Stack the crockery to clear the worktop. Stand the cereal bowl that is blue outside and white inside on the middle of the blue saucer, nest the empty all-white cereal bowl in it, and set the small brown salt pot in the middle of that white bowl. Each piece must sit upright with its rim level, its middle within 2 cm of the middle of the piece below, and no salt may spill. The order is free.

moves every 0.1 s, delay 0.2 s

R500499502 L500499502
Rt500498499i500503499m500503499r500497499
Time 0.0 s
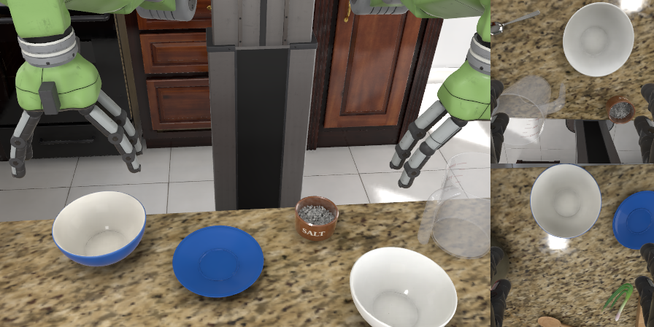C540 R446607380500600500600500508126t518426647i518574647m482574647r482426647e457569453 L570607376500600500400500492126t518574647i518426647m482426647r482574647e566569450

Rt500490495i500510495m500510495r500490495
Rt500481488i500520489m500520489r500480489
Rt500476483i500524484m500524484r500476484
Rt500481485i500520486m500520486r500480486
Rt500491491
hold
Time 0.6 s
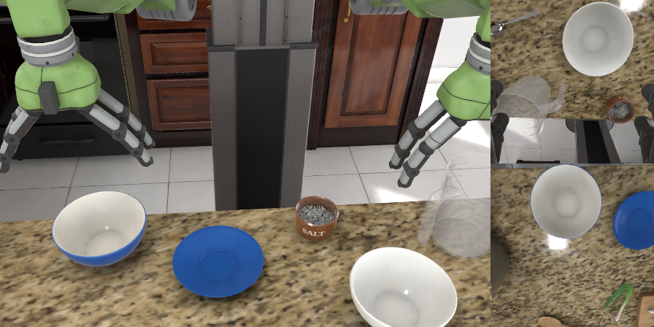C540 R445607380500600500600500508126t518402630i518597633m482597633r482403633e457569453 L570607376500600500400500492126t518574647i518426647m482426647r482574647e566569450

Rt500500499
Ri500500499m500500499r500500499
R500504503t500506505i500493504m500493504r500507504
R499511507i500489507m500489507r500511507
R497523512i500494503m500494503r500506503
R495534517t500505504i500495503m500495503r500505503
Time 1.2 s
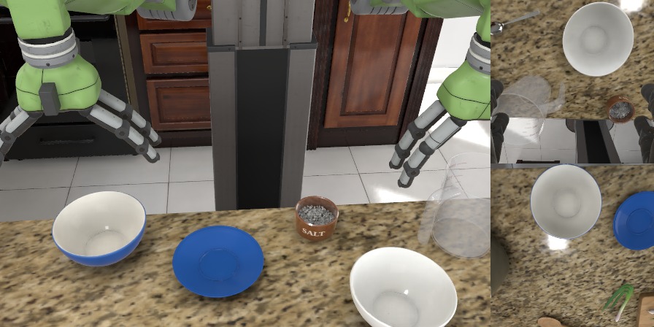C540 R445609381500600500600500508126t518404631i518596633m482596633r482404633e457571454 L570607376500600500400500492126t518574647i518426647m482426647r482574647e566569450

R495543520t500500501i500499500m500499500r500501500
R495548521t500506504i500490506m500490506r500510506
R495549520t500502502i500499501m500499501r500501501
R495547517t500506503i500492504m500492504r500508504
R497538513t500499500i500503498m500503498r500497498
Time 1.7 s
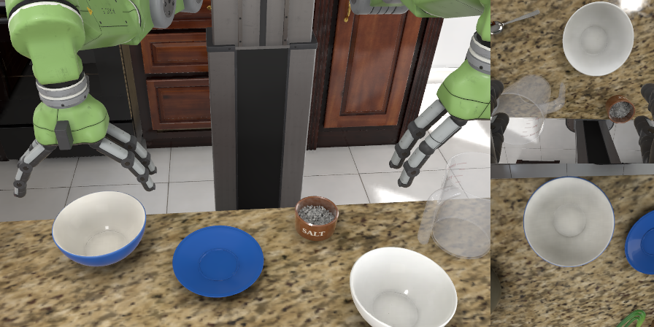C540 R443631390500600500600500508126t518409635i518588638m482588638r482412638e457588464 L570607376500600500400500492126t518574647i518426647m482426647r482574647e566569450

R498528509t500499500i500503498m500503498r500497498
R499516506
hold
hold
hold
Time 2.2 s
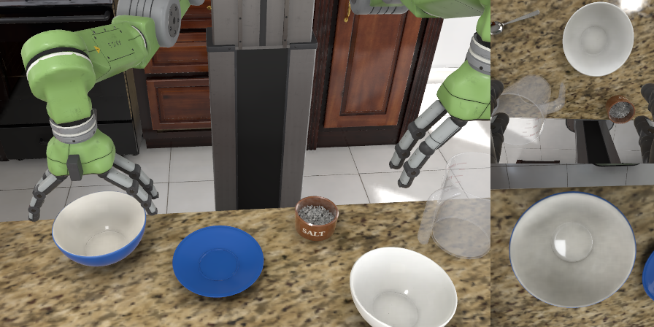C540 R441644394500600500600500508126t518409636i518590636m482590636r482410636e457597468 L570607376500600500400500492126t518574647i518426647m482426647r482574647e566569450

hold
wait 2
Re500513497
R501498502
hold
hold
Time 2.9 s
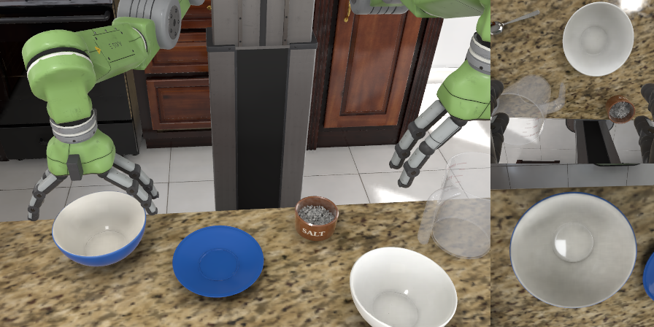C540 R441644394500600500600500508126t518409636i518591636m482591636r482409636e457598468 L570607376500600500400500492126t518574647i518426647m482426647r482574647e566569450

R500501501
R500507501
R500513501
R500518501
R501520501
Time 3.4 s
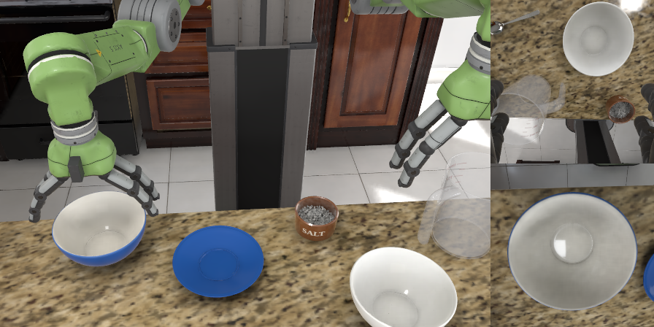C540 R441647394500600500600500508126t518409636i518591636m482591636r482409636e457600468 L570607376500600500400500492126t518574647i518426647m482426647r482574647e566569450

R500517501
R500512501
R500505501
hold
R501499501
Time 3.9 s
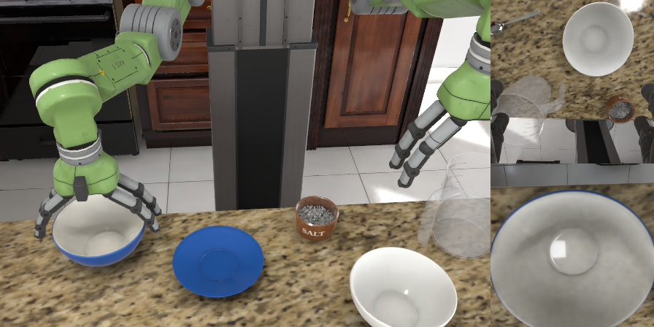C540 R441654394500600500600500508126t518409636i518591636m482591636r482409636e458604469 L570607376500600500400500492126t518574647i518426647m482426647r482574647e566569450

hold
Rt500505503i500498502m500498502r500502502
Rt500510507i500492506m500492506r500508506
Rt500513508i500488508m500488508r500512508
Rt500511507i500487508m500487508r500513508
Rt500510505i500488507m500488507r500512507
Rt500501500i500493503m500493503r500507503
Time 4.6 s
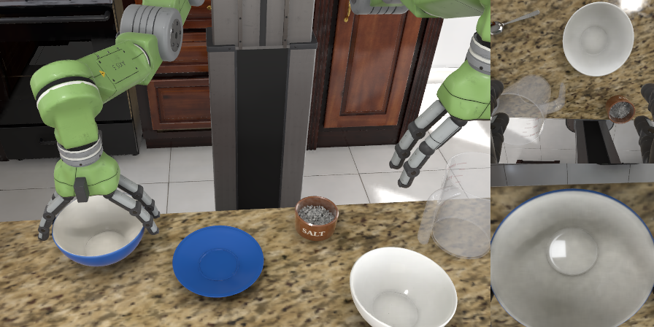C540 R442654394500600500600500508126t518420643i518583641m482583641r482417641e458604469 L570607376500600500400500492126t518574647i518426647m482426647r482574647e566569450

Rt500514504i500473508m500474508r500526508
Rt500527506i500453508m500453508r500547508
R500499501t500533507i500447507m500447507r500554507
R502493501r500554507e500503497 Le500499498
R506486500r500553507e501498497
R516478497e505493495
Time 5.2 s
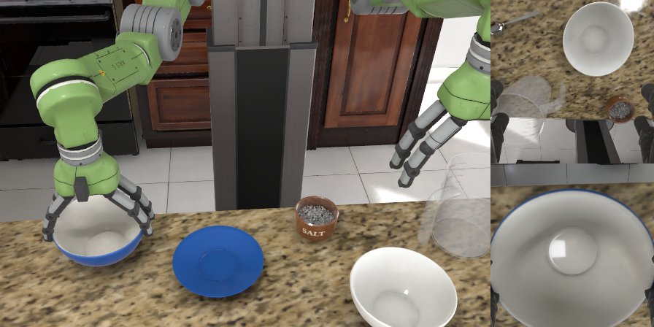C540 R442654394500600500600500508126t519423644i518577644m482577644r482421643e458604468 L570607376500600500400500492126t518574647i518426647m482426647r482574647e566569450

R528474496
R541479494
R549484492
R552490491 L501500501
R553494491
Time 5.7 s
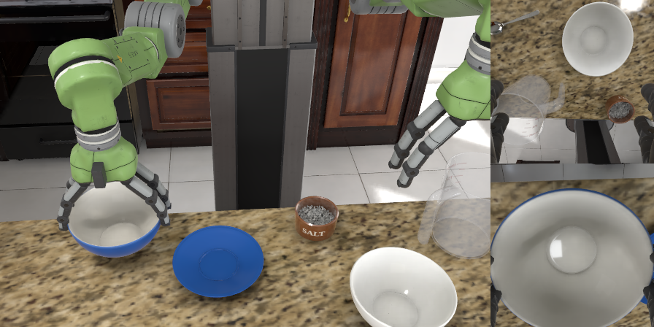C540 R455645391500600500600500508126t520423644i518577644m482577644r482422643e462601466 L570607376500600500400500492126t518574647i518426647m482426647r482574647e566568450

R552498491
R550502492
R543505493t497532506i501450506m501450506r501552506
R535508495
R523509497i501450506m501450506r501552506
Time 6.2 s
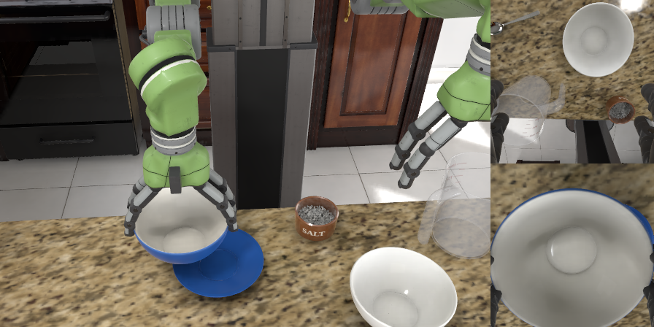C540 R481644386499600501600501508126t520423644i518577644m482577644r482422643e471601460 L570607376500600500400500492126t518574647i518426647m482426647r482574647e566568450

R513509499i501450507m501450507r501551507 L500499502
R505505500t497532507i501450507m501450507r501551507
Ri501450507m501450507r501551507
Rt497533507i502450507m502450507r502551507
Ri502450507m502451507r502551507
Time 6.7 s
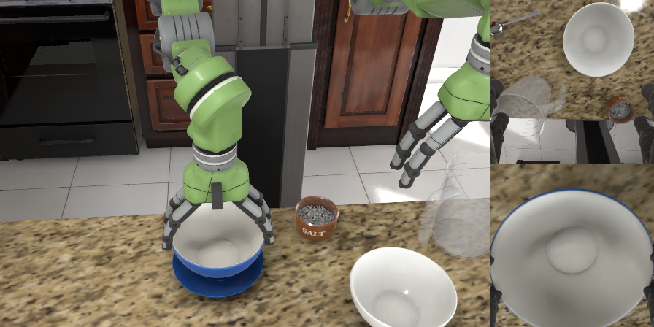C540 R491649385500600501600500508126t520423644i518577644m482577644r482422643e474603458 L570607376500600500400500492126t518574647i518426647m482426647r482574647e566568450

Ri502451507m502451507r502551507
Ri502451507m502451507r502551507
R499500501i502451507m502451507r502551507
R499504501i502451507m502451507r502551507
R499507501i502451507m502451507r502551507
R499507501i502451507m502451507r502551507
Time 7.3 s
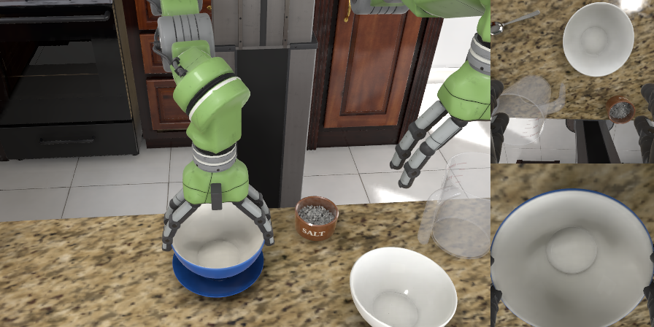C540 R490649385500600500600500508126t520423644i518577644m482577644r482422643e474604458 L570607376500600500400500492126t518574647i518426647m482426647r482574647e566568450

R499504501i502451507m502451507r502551507
Ri502451507m502451507r502551507
Ri502451507m502451507r502551507
Rt497534507i502451507m502451507r502551507
Ri502451507m502451507r502551507
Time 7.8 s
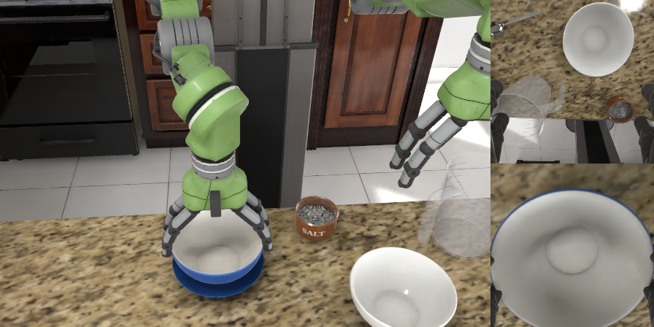C540 R490652384500600500600500508126t520423644i518577644m482577644r482422643e474605459 L570607376500600500400500492126t518574647i518426647m482426647r482574647e566568450

Rt498517505i501476507m501476507r501525507
R500499502t501500500i500500501m500500501r500500501
Rt500499500i500501500m500501500r500499500
Rt500498500i500501499m500501499r500499499
Rt499498500i500500499m500500499r500499499
Ri500501498m500501498r500499498
R500498501t499491493i500509493m500509493r500491493
Rt499486489i500516490m500517489r500482489
Rt499490492i500513492m500513492r500485491 Lt500504498i500496498m500496498r500504498
Rt499497498i500506497m500506497r500494497 Lt500513492i500487493m500487493r500513493
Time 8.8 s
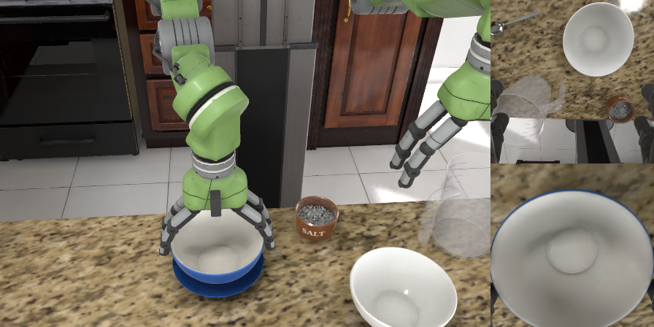C540 R490651385500600500600500508126t519415640i518585639m482585639r482415639e474605459 L570607376500600500400500492126t518574647i518426647m482426647r482574647e566568450

Ri500499501m500498501r500502501 Lt500521486i500478487m500478487r500522487
Ri500497502m500497502r500505502 Lt500523483i500476484m500476484r500524484
Rr500505503 Lt500516487
Lt500507494
Lt500501498i500496497m500496497r500504497
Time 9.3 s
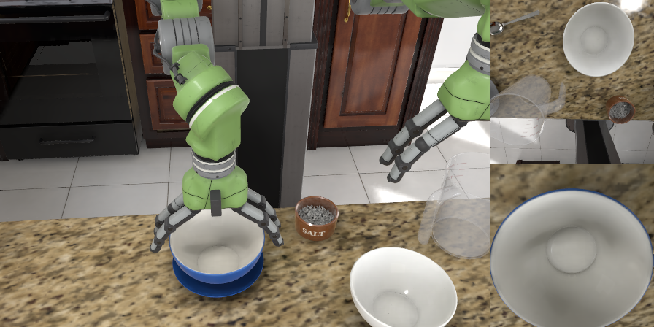C540 R490651385500600500600500508126t518409635i518592635m482592635r482407634e474605459 L570607376500600500400500492126t518597631i518404633m482404633r482596633e566568450

hold
R499499501 L500500501t500498501i500503502m500503502r500497502
R497493501 L497506498t500495504i500510506m500510506r500490506
R493486501 L493513494t500494505i500511507m500511507r500489507
R483480500 L488526489t500495505i500505503m500505503r500495503
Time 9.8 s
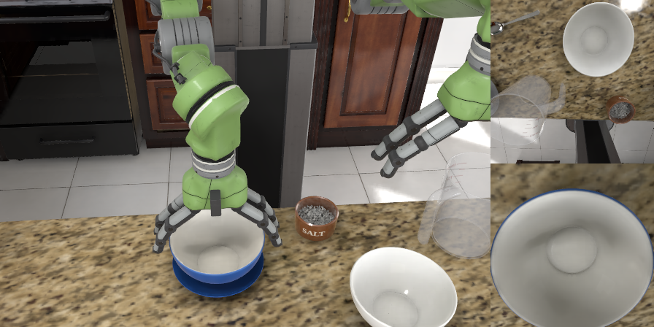C540 R490651385500600500600500508126t518409635i518591635m482591635r482409636e474604458 L570608376500600500400500492126t518599629i518402631m482402631r482598631e566569449

R473476499e490484497 L485536485t500495504i500503502m500503502r500497502
R463475498e487481497 L483545483t500499500
R456475498e485481496 L482549482t500492504i500513506m500513506r500487506e493526487
R452478499e483484495 L484549484t500501500i500499499m500499499r500501499e493524488
R452478498e483483495 L486545486t500492506i500510505m500510505r500490505
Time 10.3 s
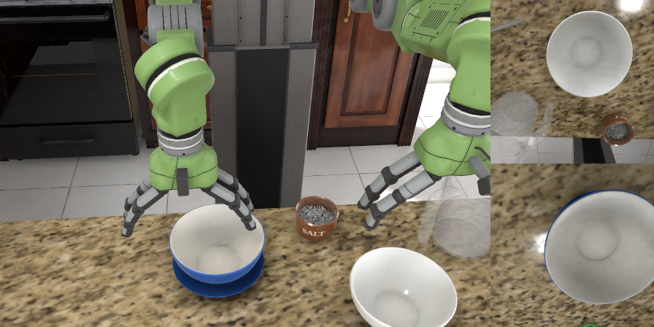C540 R475639383500600500600500508126t518409635i518591635m482591635r482409636e468597458 L562627368500600501400500492126t518592634i518410636m482410636r482590636e563580443

R451480498e482482493 L490536490t500503499i500495497m500495497r500505497
R452480498 L494524494t500501500
R452481498 L497512498t500503498
R452482498
R455482498
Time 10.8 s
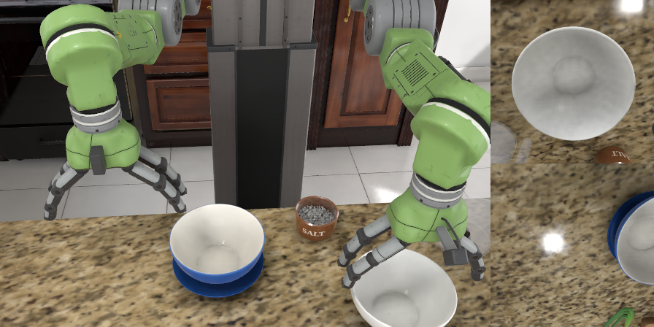C540 R450629382501600500600499508126t518409635i518591635m482591635r482409636e459588456 L558644362500600501400500492126t518591636i518410636m482410636r482590636e560587439

R460484499
R470488500
R480491500
R490494500
hold
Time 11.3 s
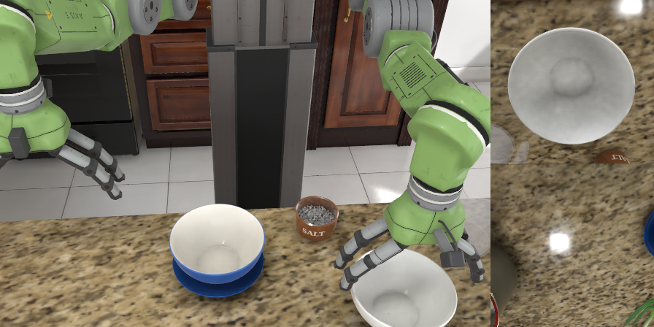C540 R431622380501600500600499508126t518409635i518591635m482591635r482409636e451582452 L557644362500600500400500492126t518591635i518410635m482410635r482590635e560587440

hold
hold
R501499502
hold
L501499503
hold
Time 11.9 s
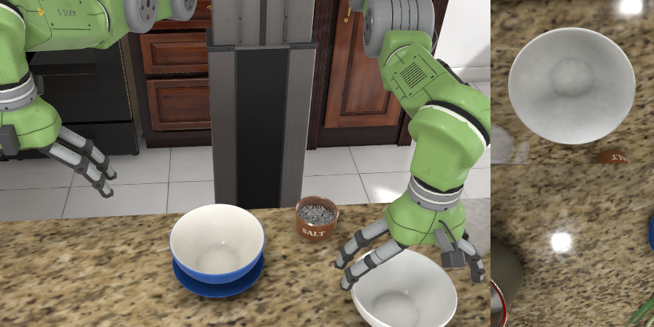C540 R430622380500600500600500508126t518409635i518591635m482591635r482409636e450581452 L558644362500600500400500492126t518591635i518410635m482410635r482590635e560587440

hold
L501498502
hold
L501499501
L501505501
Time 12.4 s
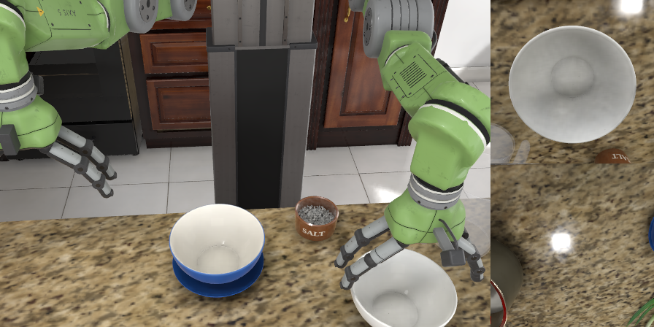C540 R430622380500600500600500508126t518409635i518591635m482591635r482409636e450582452 L558644363500600500400500492126t518591635i518410635m482410635r482590635e561587440

L501512501
L501517501
L501518501
L501516501
L501512502
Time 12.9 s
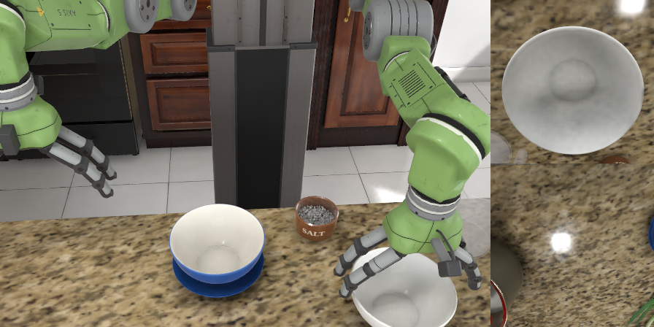C540 R430622380500600500600500508126t518409635i518591635m482591635r482409636e450582452 L558650362500600500400500492126t518591635i518410635m482410635r482590635e561590440

L500506502
L500502502
hold
hold
Lt500498502i500501501m500501501r500499501
Lt500492506i500506505m500506505r500494505
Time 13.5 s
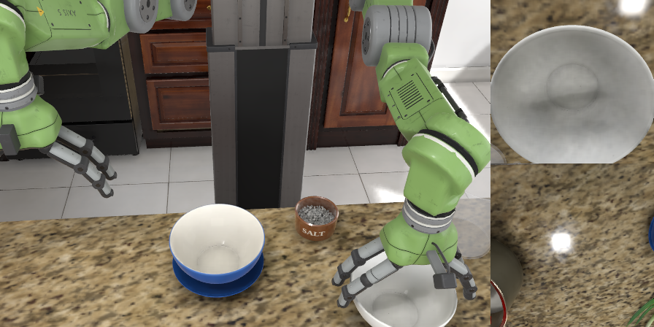C540 R430622380500600500600500508126t518409635i518591635m482591635r482409636e450582452 L558653362500600500400500492126t518591635i518410635m482410635r482590635e561591440

Lt500488509i500511508m500511508r500489508
Lt500488508i500511508m500511508r500489508
Lt500489505i500512507m500512507r500488507
Lt500499500i500513505m500513505r500487505
Lt500498500i500508503m500509503r500492503
Lt500484505i500528508m500528508r500473508
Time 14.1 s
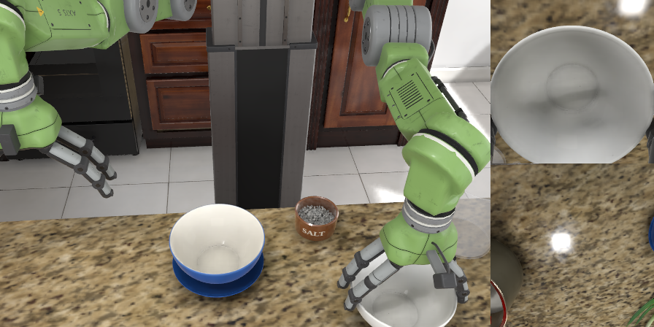C540 R430622380500600500600500508126t518409635i518591635m482591635r482409636e450582452 L558653362500600500400500492126t518579644i518420643m482419643r482580643e561591440

Lt500469508i500546508m500546508r500451509
Lt500464507i500554506m500554506r500443507
Lm500554506
L500493502
L497484503
L488472505
L477463510
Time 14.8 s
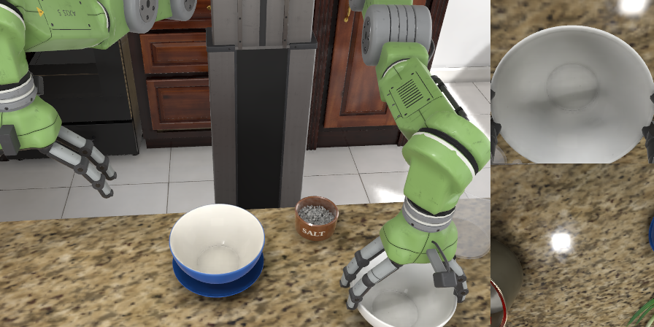C540 R430622380500600500600500508126t518409635i518591635m482591635r482409636e450582452 L557651362500600500400500492126t519577644i518423644m482423644r482578644e560590440

L465462514
L456466517
L450473518
L448477518
L447482518
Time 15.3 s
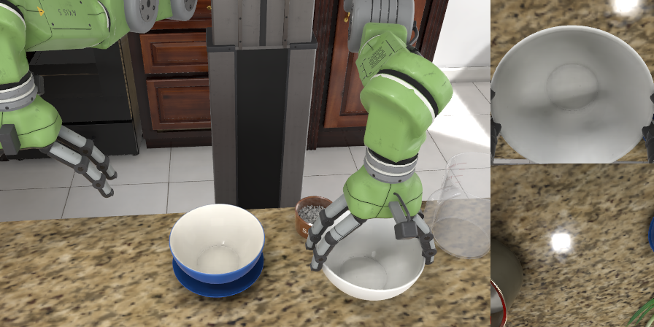C540 R430622381500600500600500508126t518409635i518591635m482591635r482409636e450581452 L539635369500600499400500492126t519577644i518423644m482423644r482578644e552586444

L446486519
L446491520
L445495521
L446502520
L448508519
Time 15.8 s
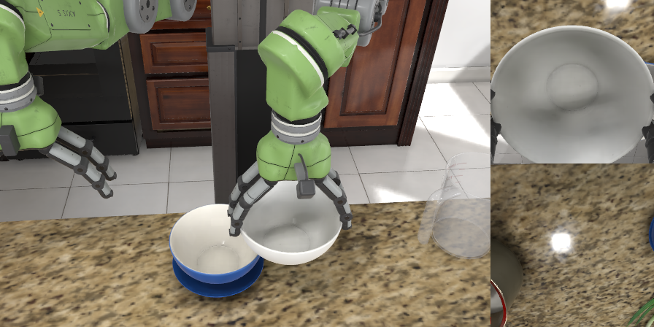C540 R430622380500600500600500508126t518409635i518591635m482591635r482409636e451581452 L511630378501600500400501492126t519577644i518423644m482423644r482578644e539584448

L458516516
L469521513t499465507i501552506m501553506r501446506
L483521508
L493518504
L499509502
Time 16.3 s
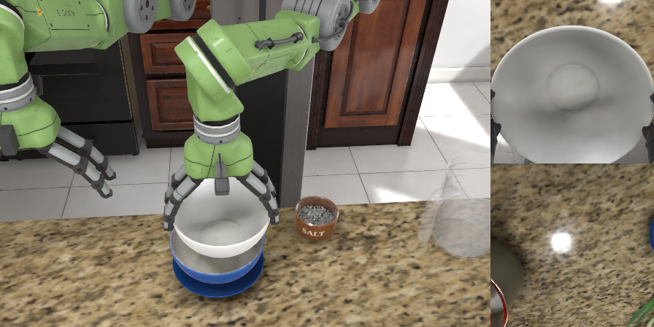C540 R430622380500600500600500508126t518409635i518591635m482591635r482409636e451582452 L490639385501600500400501492126t519577644i518423644m482423644r482578644e529589451

L501502502
hold
hold
L502503501
L502508500
L502510501
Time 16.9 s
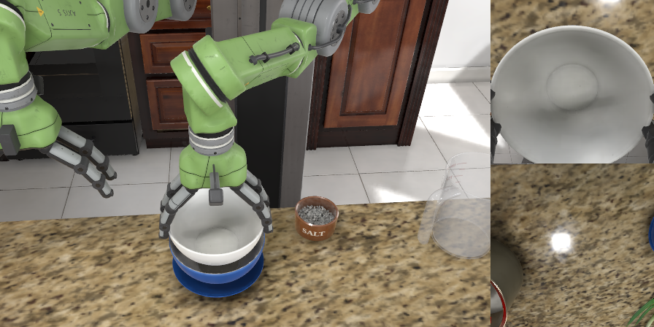C540 R430622380500600500600500508126t518409635i518591635m482591635r482409636e451581452 L490642385500600500400500492126t519577644i518423644m482423644r482578644e529590451

L502507501t499464507i501552506m501553506r501447506
hold
hold
hold
hold
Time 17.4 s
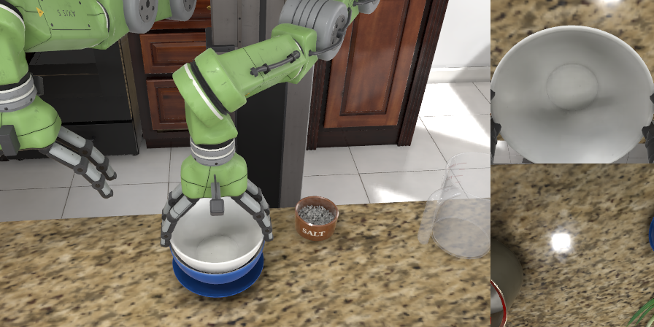C540 R430622380500600500600500508126t518409635i518591635m482591635r482409636e451581452 L490646384500600500400500492126t519577644i518423644m482423644r482578644e529592451

Lt499473507i501539508m501539508r501460508
Lt500491503i500513505m500513505r500487505
Lt500501500i500499500m500499500r500501500
Lt500501500i500499499m500499499r500501499
Lt500501500i500499499m500499499r500501499
L501498501t500501500i500499499m500499499r500501499
Lt500505497i500495497m500495497r500505497
Lt500512491i500487491m500486491r500513491
L501499502t500512491i500486491m500485491r500514491
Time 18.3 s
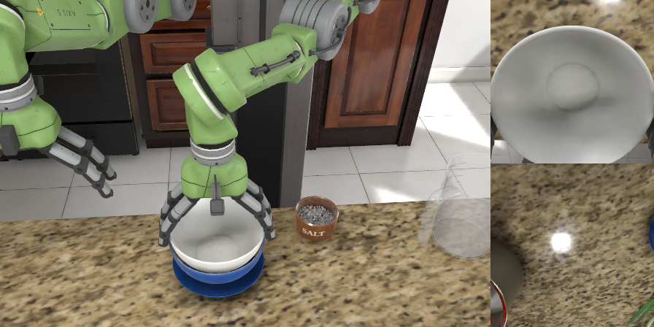C540 R430622380500600500600500508126t518409635i518591635m482591635r482409636e451581452 L490645384500600500400500492126t519582642i518419642m482418642r482582641e529592451

Lt500507495i500491494m500491494r500509494
Lt500501499i500498499m500498499r500502499
Li500502501m500503501r500497501
L502498501t500494504m500502500
L503491502t500489508i500507505m500506504r500493505
L506483504t500488508i500512508m500510507r500489508
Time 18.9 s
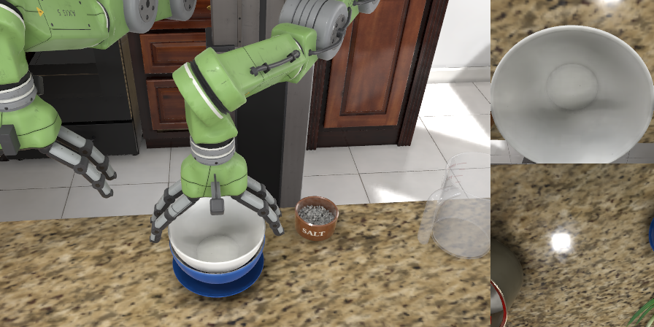C540 R430622380500600500600500508126t518409635i518591635m482591635r482409636e451582452 L490645384500600500400500492126t519592635i518408635m482408635r482592635e529592451

L515474510t500489507i500512508m500511508r500489508
L527471516t500491505i500512508m500512508r500488508
L538473522t500492503i500511505m500512506r500488505
L545481526t500494502i500512504m500512505r500488504
L549491527t500495501i500512502m500512503r500489502
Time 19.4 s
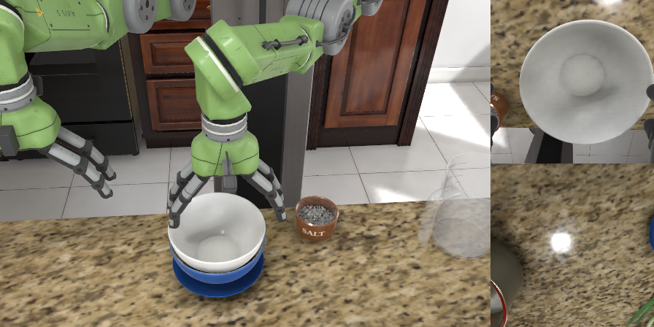C540 R430622380500600500600500508126t518409635i518591635m482591635r482409636e451581452 L497635388500600499400499492126t519575646i518421644m482420643r482579644e535591457

L549501527i500512500m500511501r500489501
L547513527t500496500i500511500m500512500r500488500
L544522525t500494500i500511500m500510500r500489500
L537531521t500491500i500504500m500510500r500490500
L529535516t500491500i500504500m500504500r500496500
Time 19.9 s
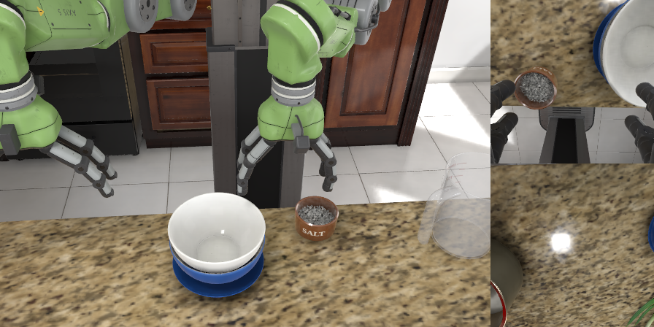C540 R430622380500600500600500508126t518409635i518591635m482591635r482409636e450581452 L521634402499600499400499492112t519568647i518440647m482439647r482560647e550597473

L519531511t500491500i500504500m500504500r500496500
L511522507t500492500m500503500
L506511504t500496500i500512500m500513500r500487500
Lt500502500i500501500m500501500r500499500
Lt500500499i500501500m500501500r500499500
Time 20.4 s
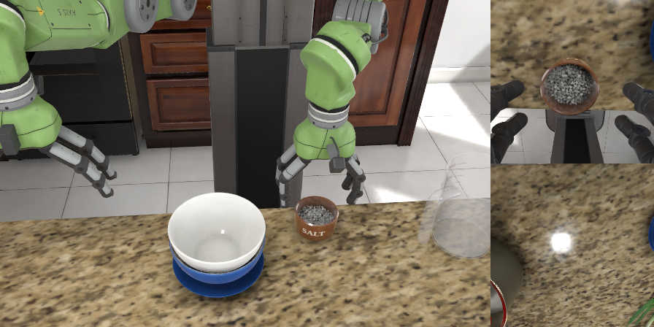C540 R430622380500600500600500508126t518409635i518591635m482591635r482409636e450582452 L532649408500600500400500492091t519554647i518447647m482447647r482552647e554605479

Lt500498500i500496500m500495500r500505500
L500500501t500497500
L500506500
L501513500
L501517500
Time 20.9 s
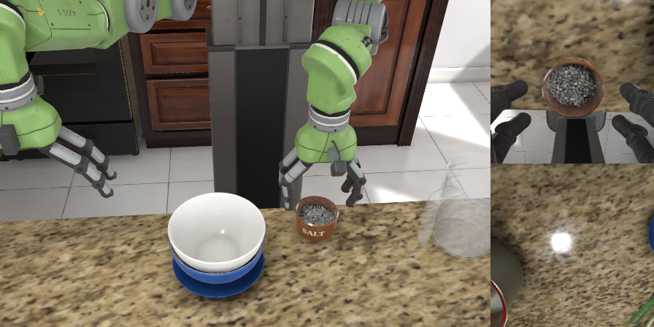C540 R430622380500600500600500508126t518409635i518591635m482591635r482409636e450582452 L532649408500600500400500492088t519552647i518449647m482448647r482551647e554606479

L501519501
L500516501
L500511501
L500505501
hold
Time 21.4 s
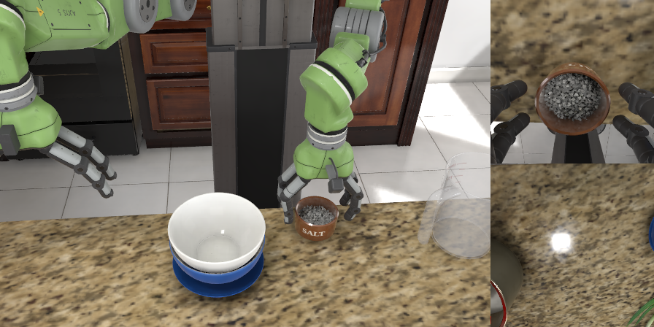C540 R430622380500600500600500508126t518409635i518591635m482591635r482409636e450582452 L532658407500600500400500492088t519552647i518449647m482448647r482551647e554610480

L501500501
hold
Lt500496500i500502500m500501500r500498500
Lt500491500i500507500m500507500r500493500
Lt500488500i500511500m500510500r500489500
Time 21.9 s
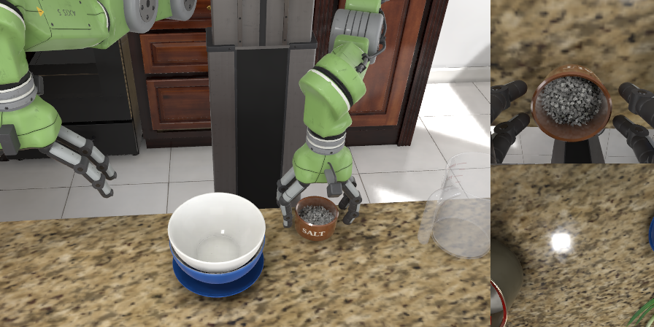C540 R430622380500600500600500508126t518409635i518591635m482591635r482409636e450582452 L532659407500600500400500492088t519552647i518449647m482448647r482551647e554611480

Li500511500m500510500r500489500
Lt500494500i500511500m500511500r500489500
Li500511500m500511500r500489500
Lt500494500i500500499m500510500r500499500
Lt500494499i500509499m500508499r500491499
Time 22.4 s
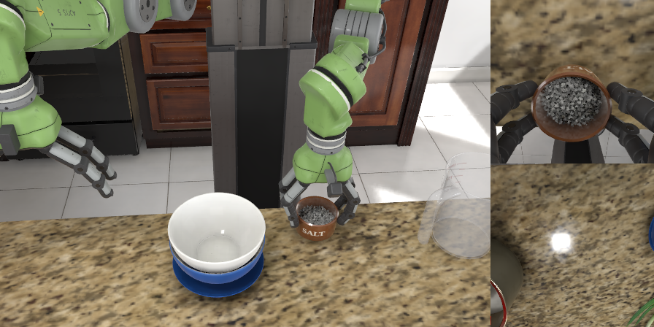C540 R430622380500600500600500508126t518409635i518591635m482591635r482409636e450582452 L532659407500600500400500492064t519539647i518460647m482460647r482539647e554611480

Lt500481496i500527494m500525494r500472493
Lt500470491i500544485m500542485r500455484
L501498501t499467489i500547481m500546481r500453480
L501492501r500454481
L500484501i500546482m500545482
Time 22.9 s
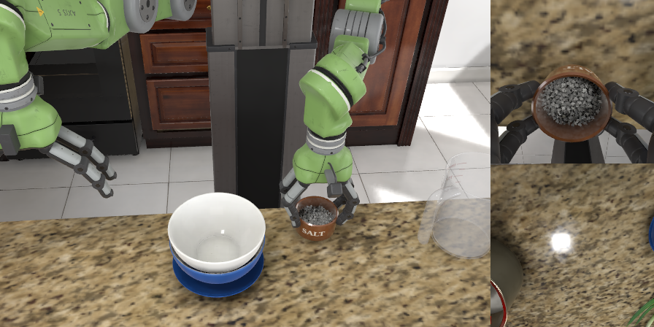C540 R430622380500600500600500508126t518409635i518591635m482591635r482409636e450582452 L532659407500600500400500492059t519537647i518462647m482463647r482536647e554611480

L498473500
L495464498
L488456494
L481454490
L473456486
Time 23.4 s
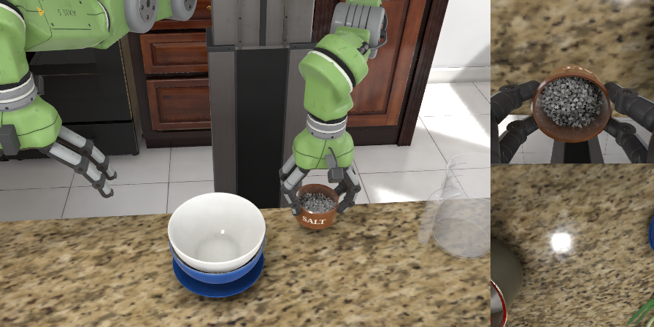C540 R430622380500600500600500508126t518409635i518591635m482591635r482409636e450582452 L530647406500600500400500492058t519536646i518462646m482463647r482536646e553603477

L468461483
L462469480
L458478478
L455489477e473479470
L455499477e473483474
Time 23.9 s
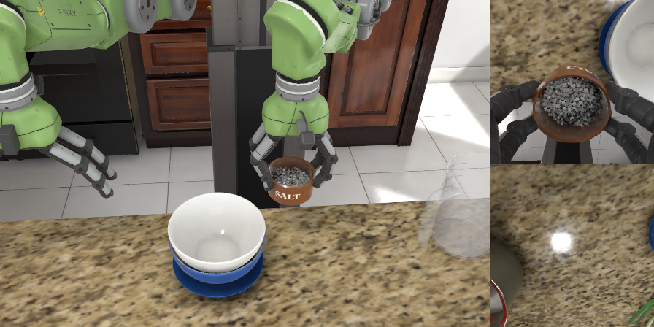C540 R430622380500600500600500508126t518409635i518591635m482591635r482409636e450582452 L514628397501600501400501492058t519536646i518462646m482463647r482536646e542588463

L459513479
L465524482
L476530488
L486530493
L495525498
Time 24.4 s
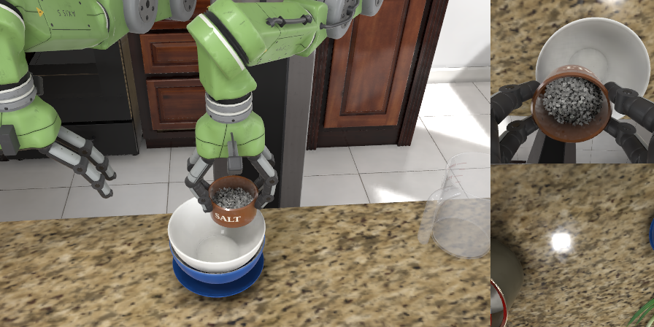C540 R430622380500600500600500508126t518409635i518591635m482591635r482409636e451582452 L493633386501600501400501492058t519536646i518462646m482463647r482536646e530585451

L499517500
L501509501
hold
hold
hold
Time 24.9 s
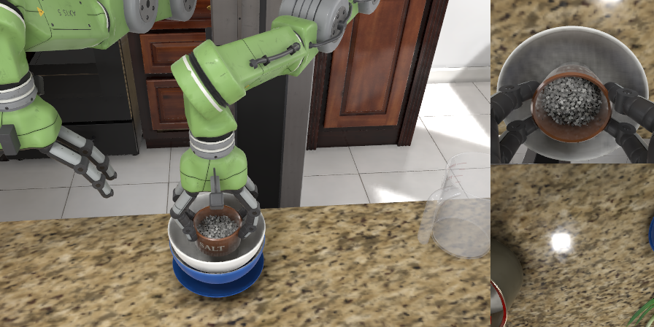C540 R430622380500600500600500508126t518409635i518591635m482591635r482409636e451582452 L490643384500600500400500492058t519536646i518462646m482463647r482536646e529589451

hold
L502499502
hold
hold
hold
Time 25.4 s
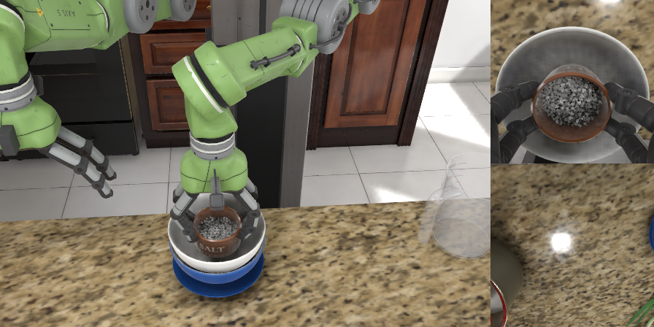C540 R430622380500600500600500508126t518409635i518591635m482591635r482409636e451582452 L490643384500600500400500492058t519536646i518462646m482463647r482536646e529589451

L501503501
L501508501
L501511501
L500510502
L501508502
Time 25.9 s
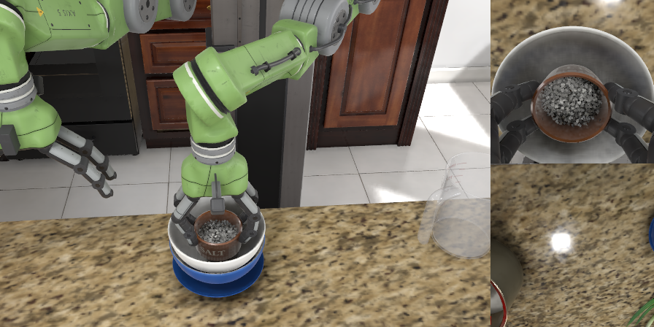C540 R430622380500600500600500508126t518409635i518591635m482591635r482409636e451582452 L490646384500600500400500492058t519536646i518462646m482463647r482536646e529591451

L501506502
hold
hold
hold
L501500501t499476494i500536489m500536489r500464489
Lt500492499i500513498m500513498r500487498
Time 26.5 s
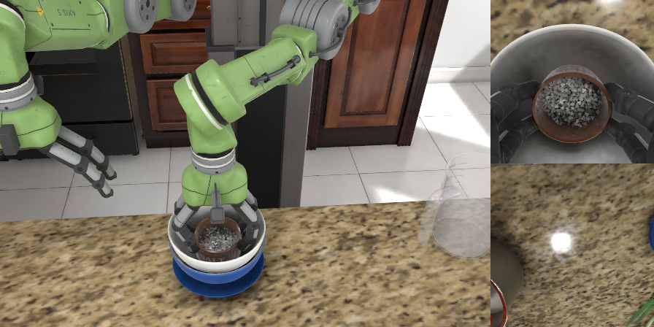C540 R430622380500600500600500508126t518409635i518591635m482591635r482409636e451582452 L490649384500600500400500492059t519537646i518462647m482462647r482536646e529592451

Lt500501500i500500501m500500501r500501500
Lt500501500i500499500m500499500r500501500
Lt500502500i500499500m500499500r500501500
Lt500502500i500499500m500498500r500501500
Lt500505500i500495500m500495500r500505500
Lt499506500i500493500m500493500r500508500
Li500495500m500495500
Li500498500m500498500r500503500
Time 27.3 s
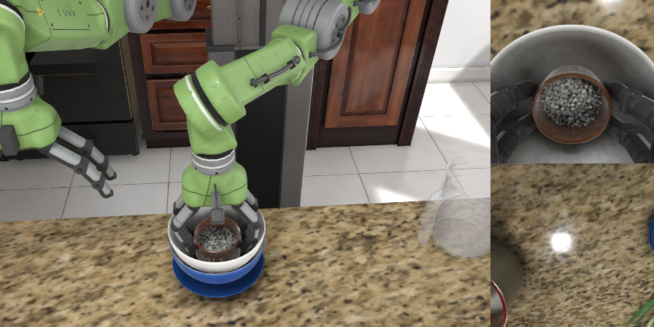C540 R430622380500600500600500508126t518409635i518591635m482591635r482409636e451582452 L490650384500600500400500492071t519543647i518456647m482456647r482543647e529592451

L501497502
L502490502
L504482502
L511471502
L519463503
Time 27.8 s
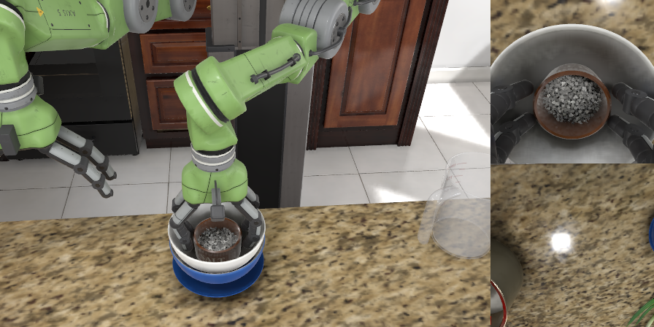C540 R430622380500600500600500508126t518409635i518591635m482591635r482409636e451582452 L490646384500600500400500492075t518545646i518455647m482454647r482545647e530591451

L531461504
L541466505
L550473506
L552479506
L551483506
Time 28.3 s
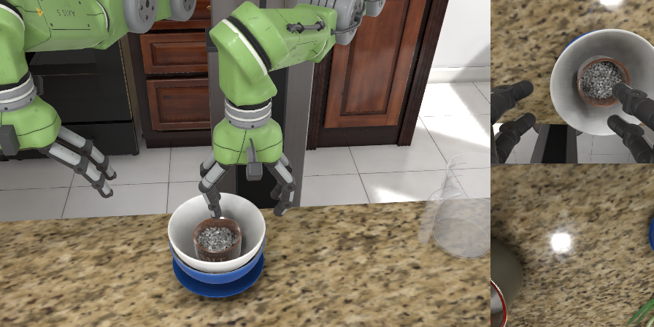C540 R430622380500600500600500508126t518409635i518591635m482591635r482409636e451581452 L507629386499600499400499492075t518545646i518455647m482454647r482545647e538586455

L546485505
L535488504
L523491503
Re500501498 L512495502e505489501
L505497502
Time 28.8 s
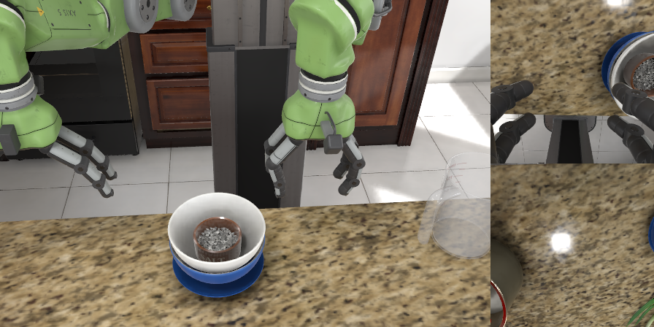C540 R430622380500600500600500508126t518409635i518591635m482591635r482409636e450582452 L526623388499600500400499492075t518545646i518455647m482454647r482545647e548583459

hold
hold
hold
hold
hold
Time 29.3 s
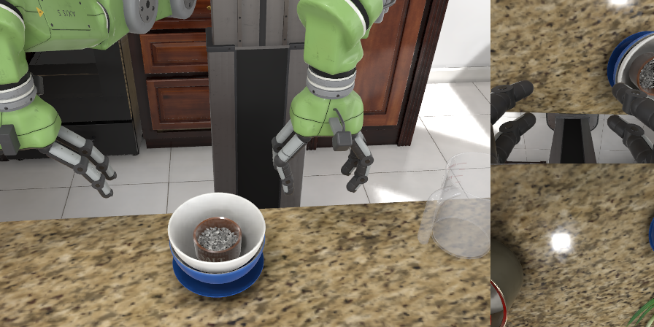C540 R430622380500600500600500508126t518409635i518591635m482591635r482409636e450582452 L527622388500600500400500492075t518545646i518455647m482454647r482545647e549580460

hold
hold
hold
hold
hold
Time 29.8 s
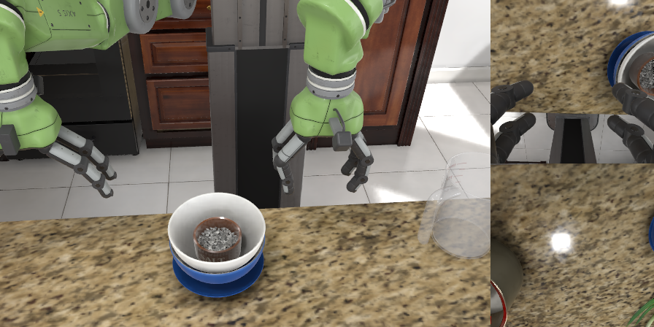C540 R430622380500600500600500508126t518409635i518591635m482591635r482409636e450582452 L527622388500600500400500492075t518545646i518455647m482454647r482545647e549580460

done
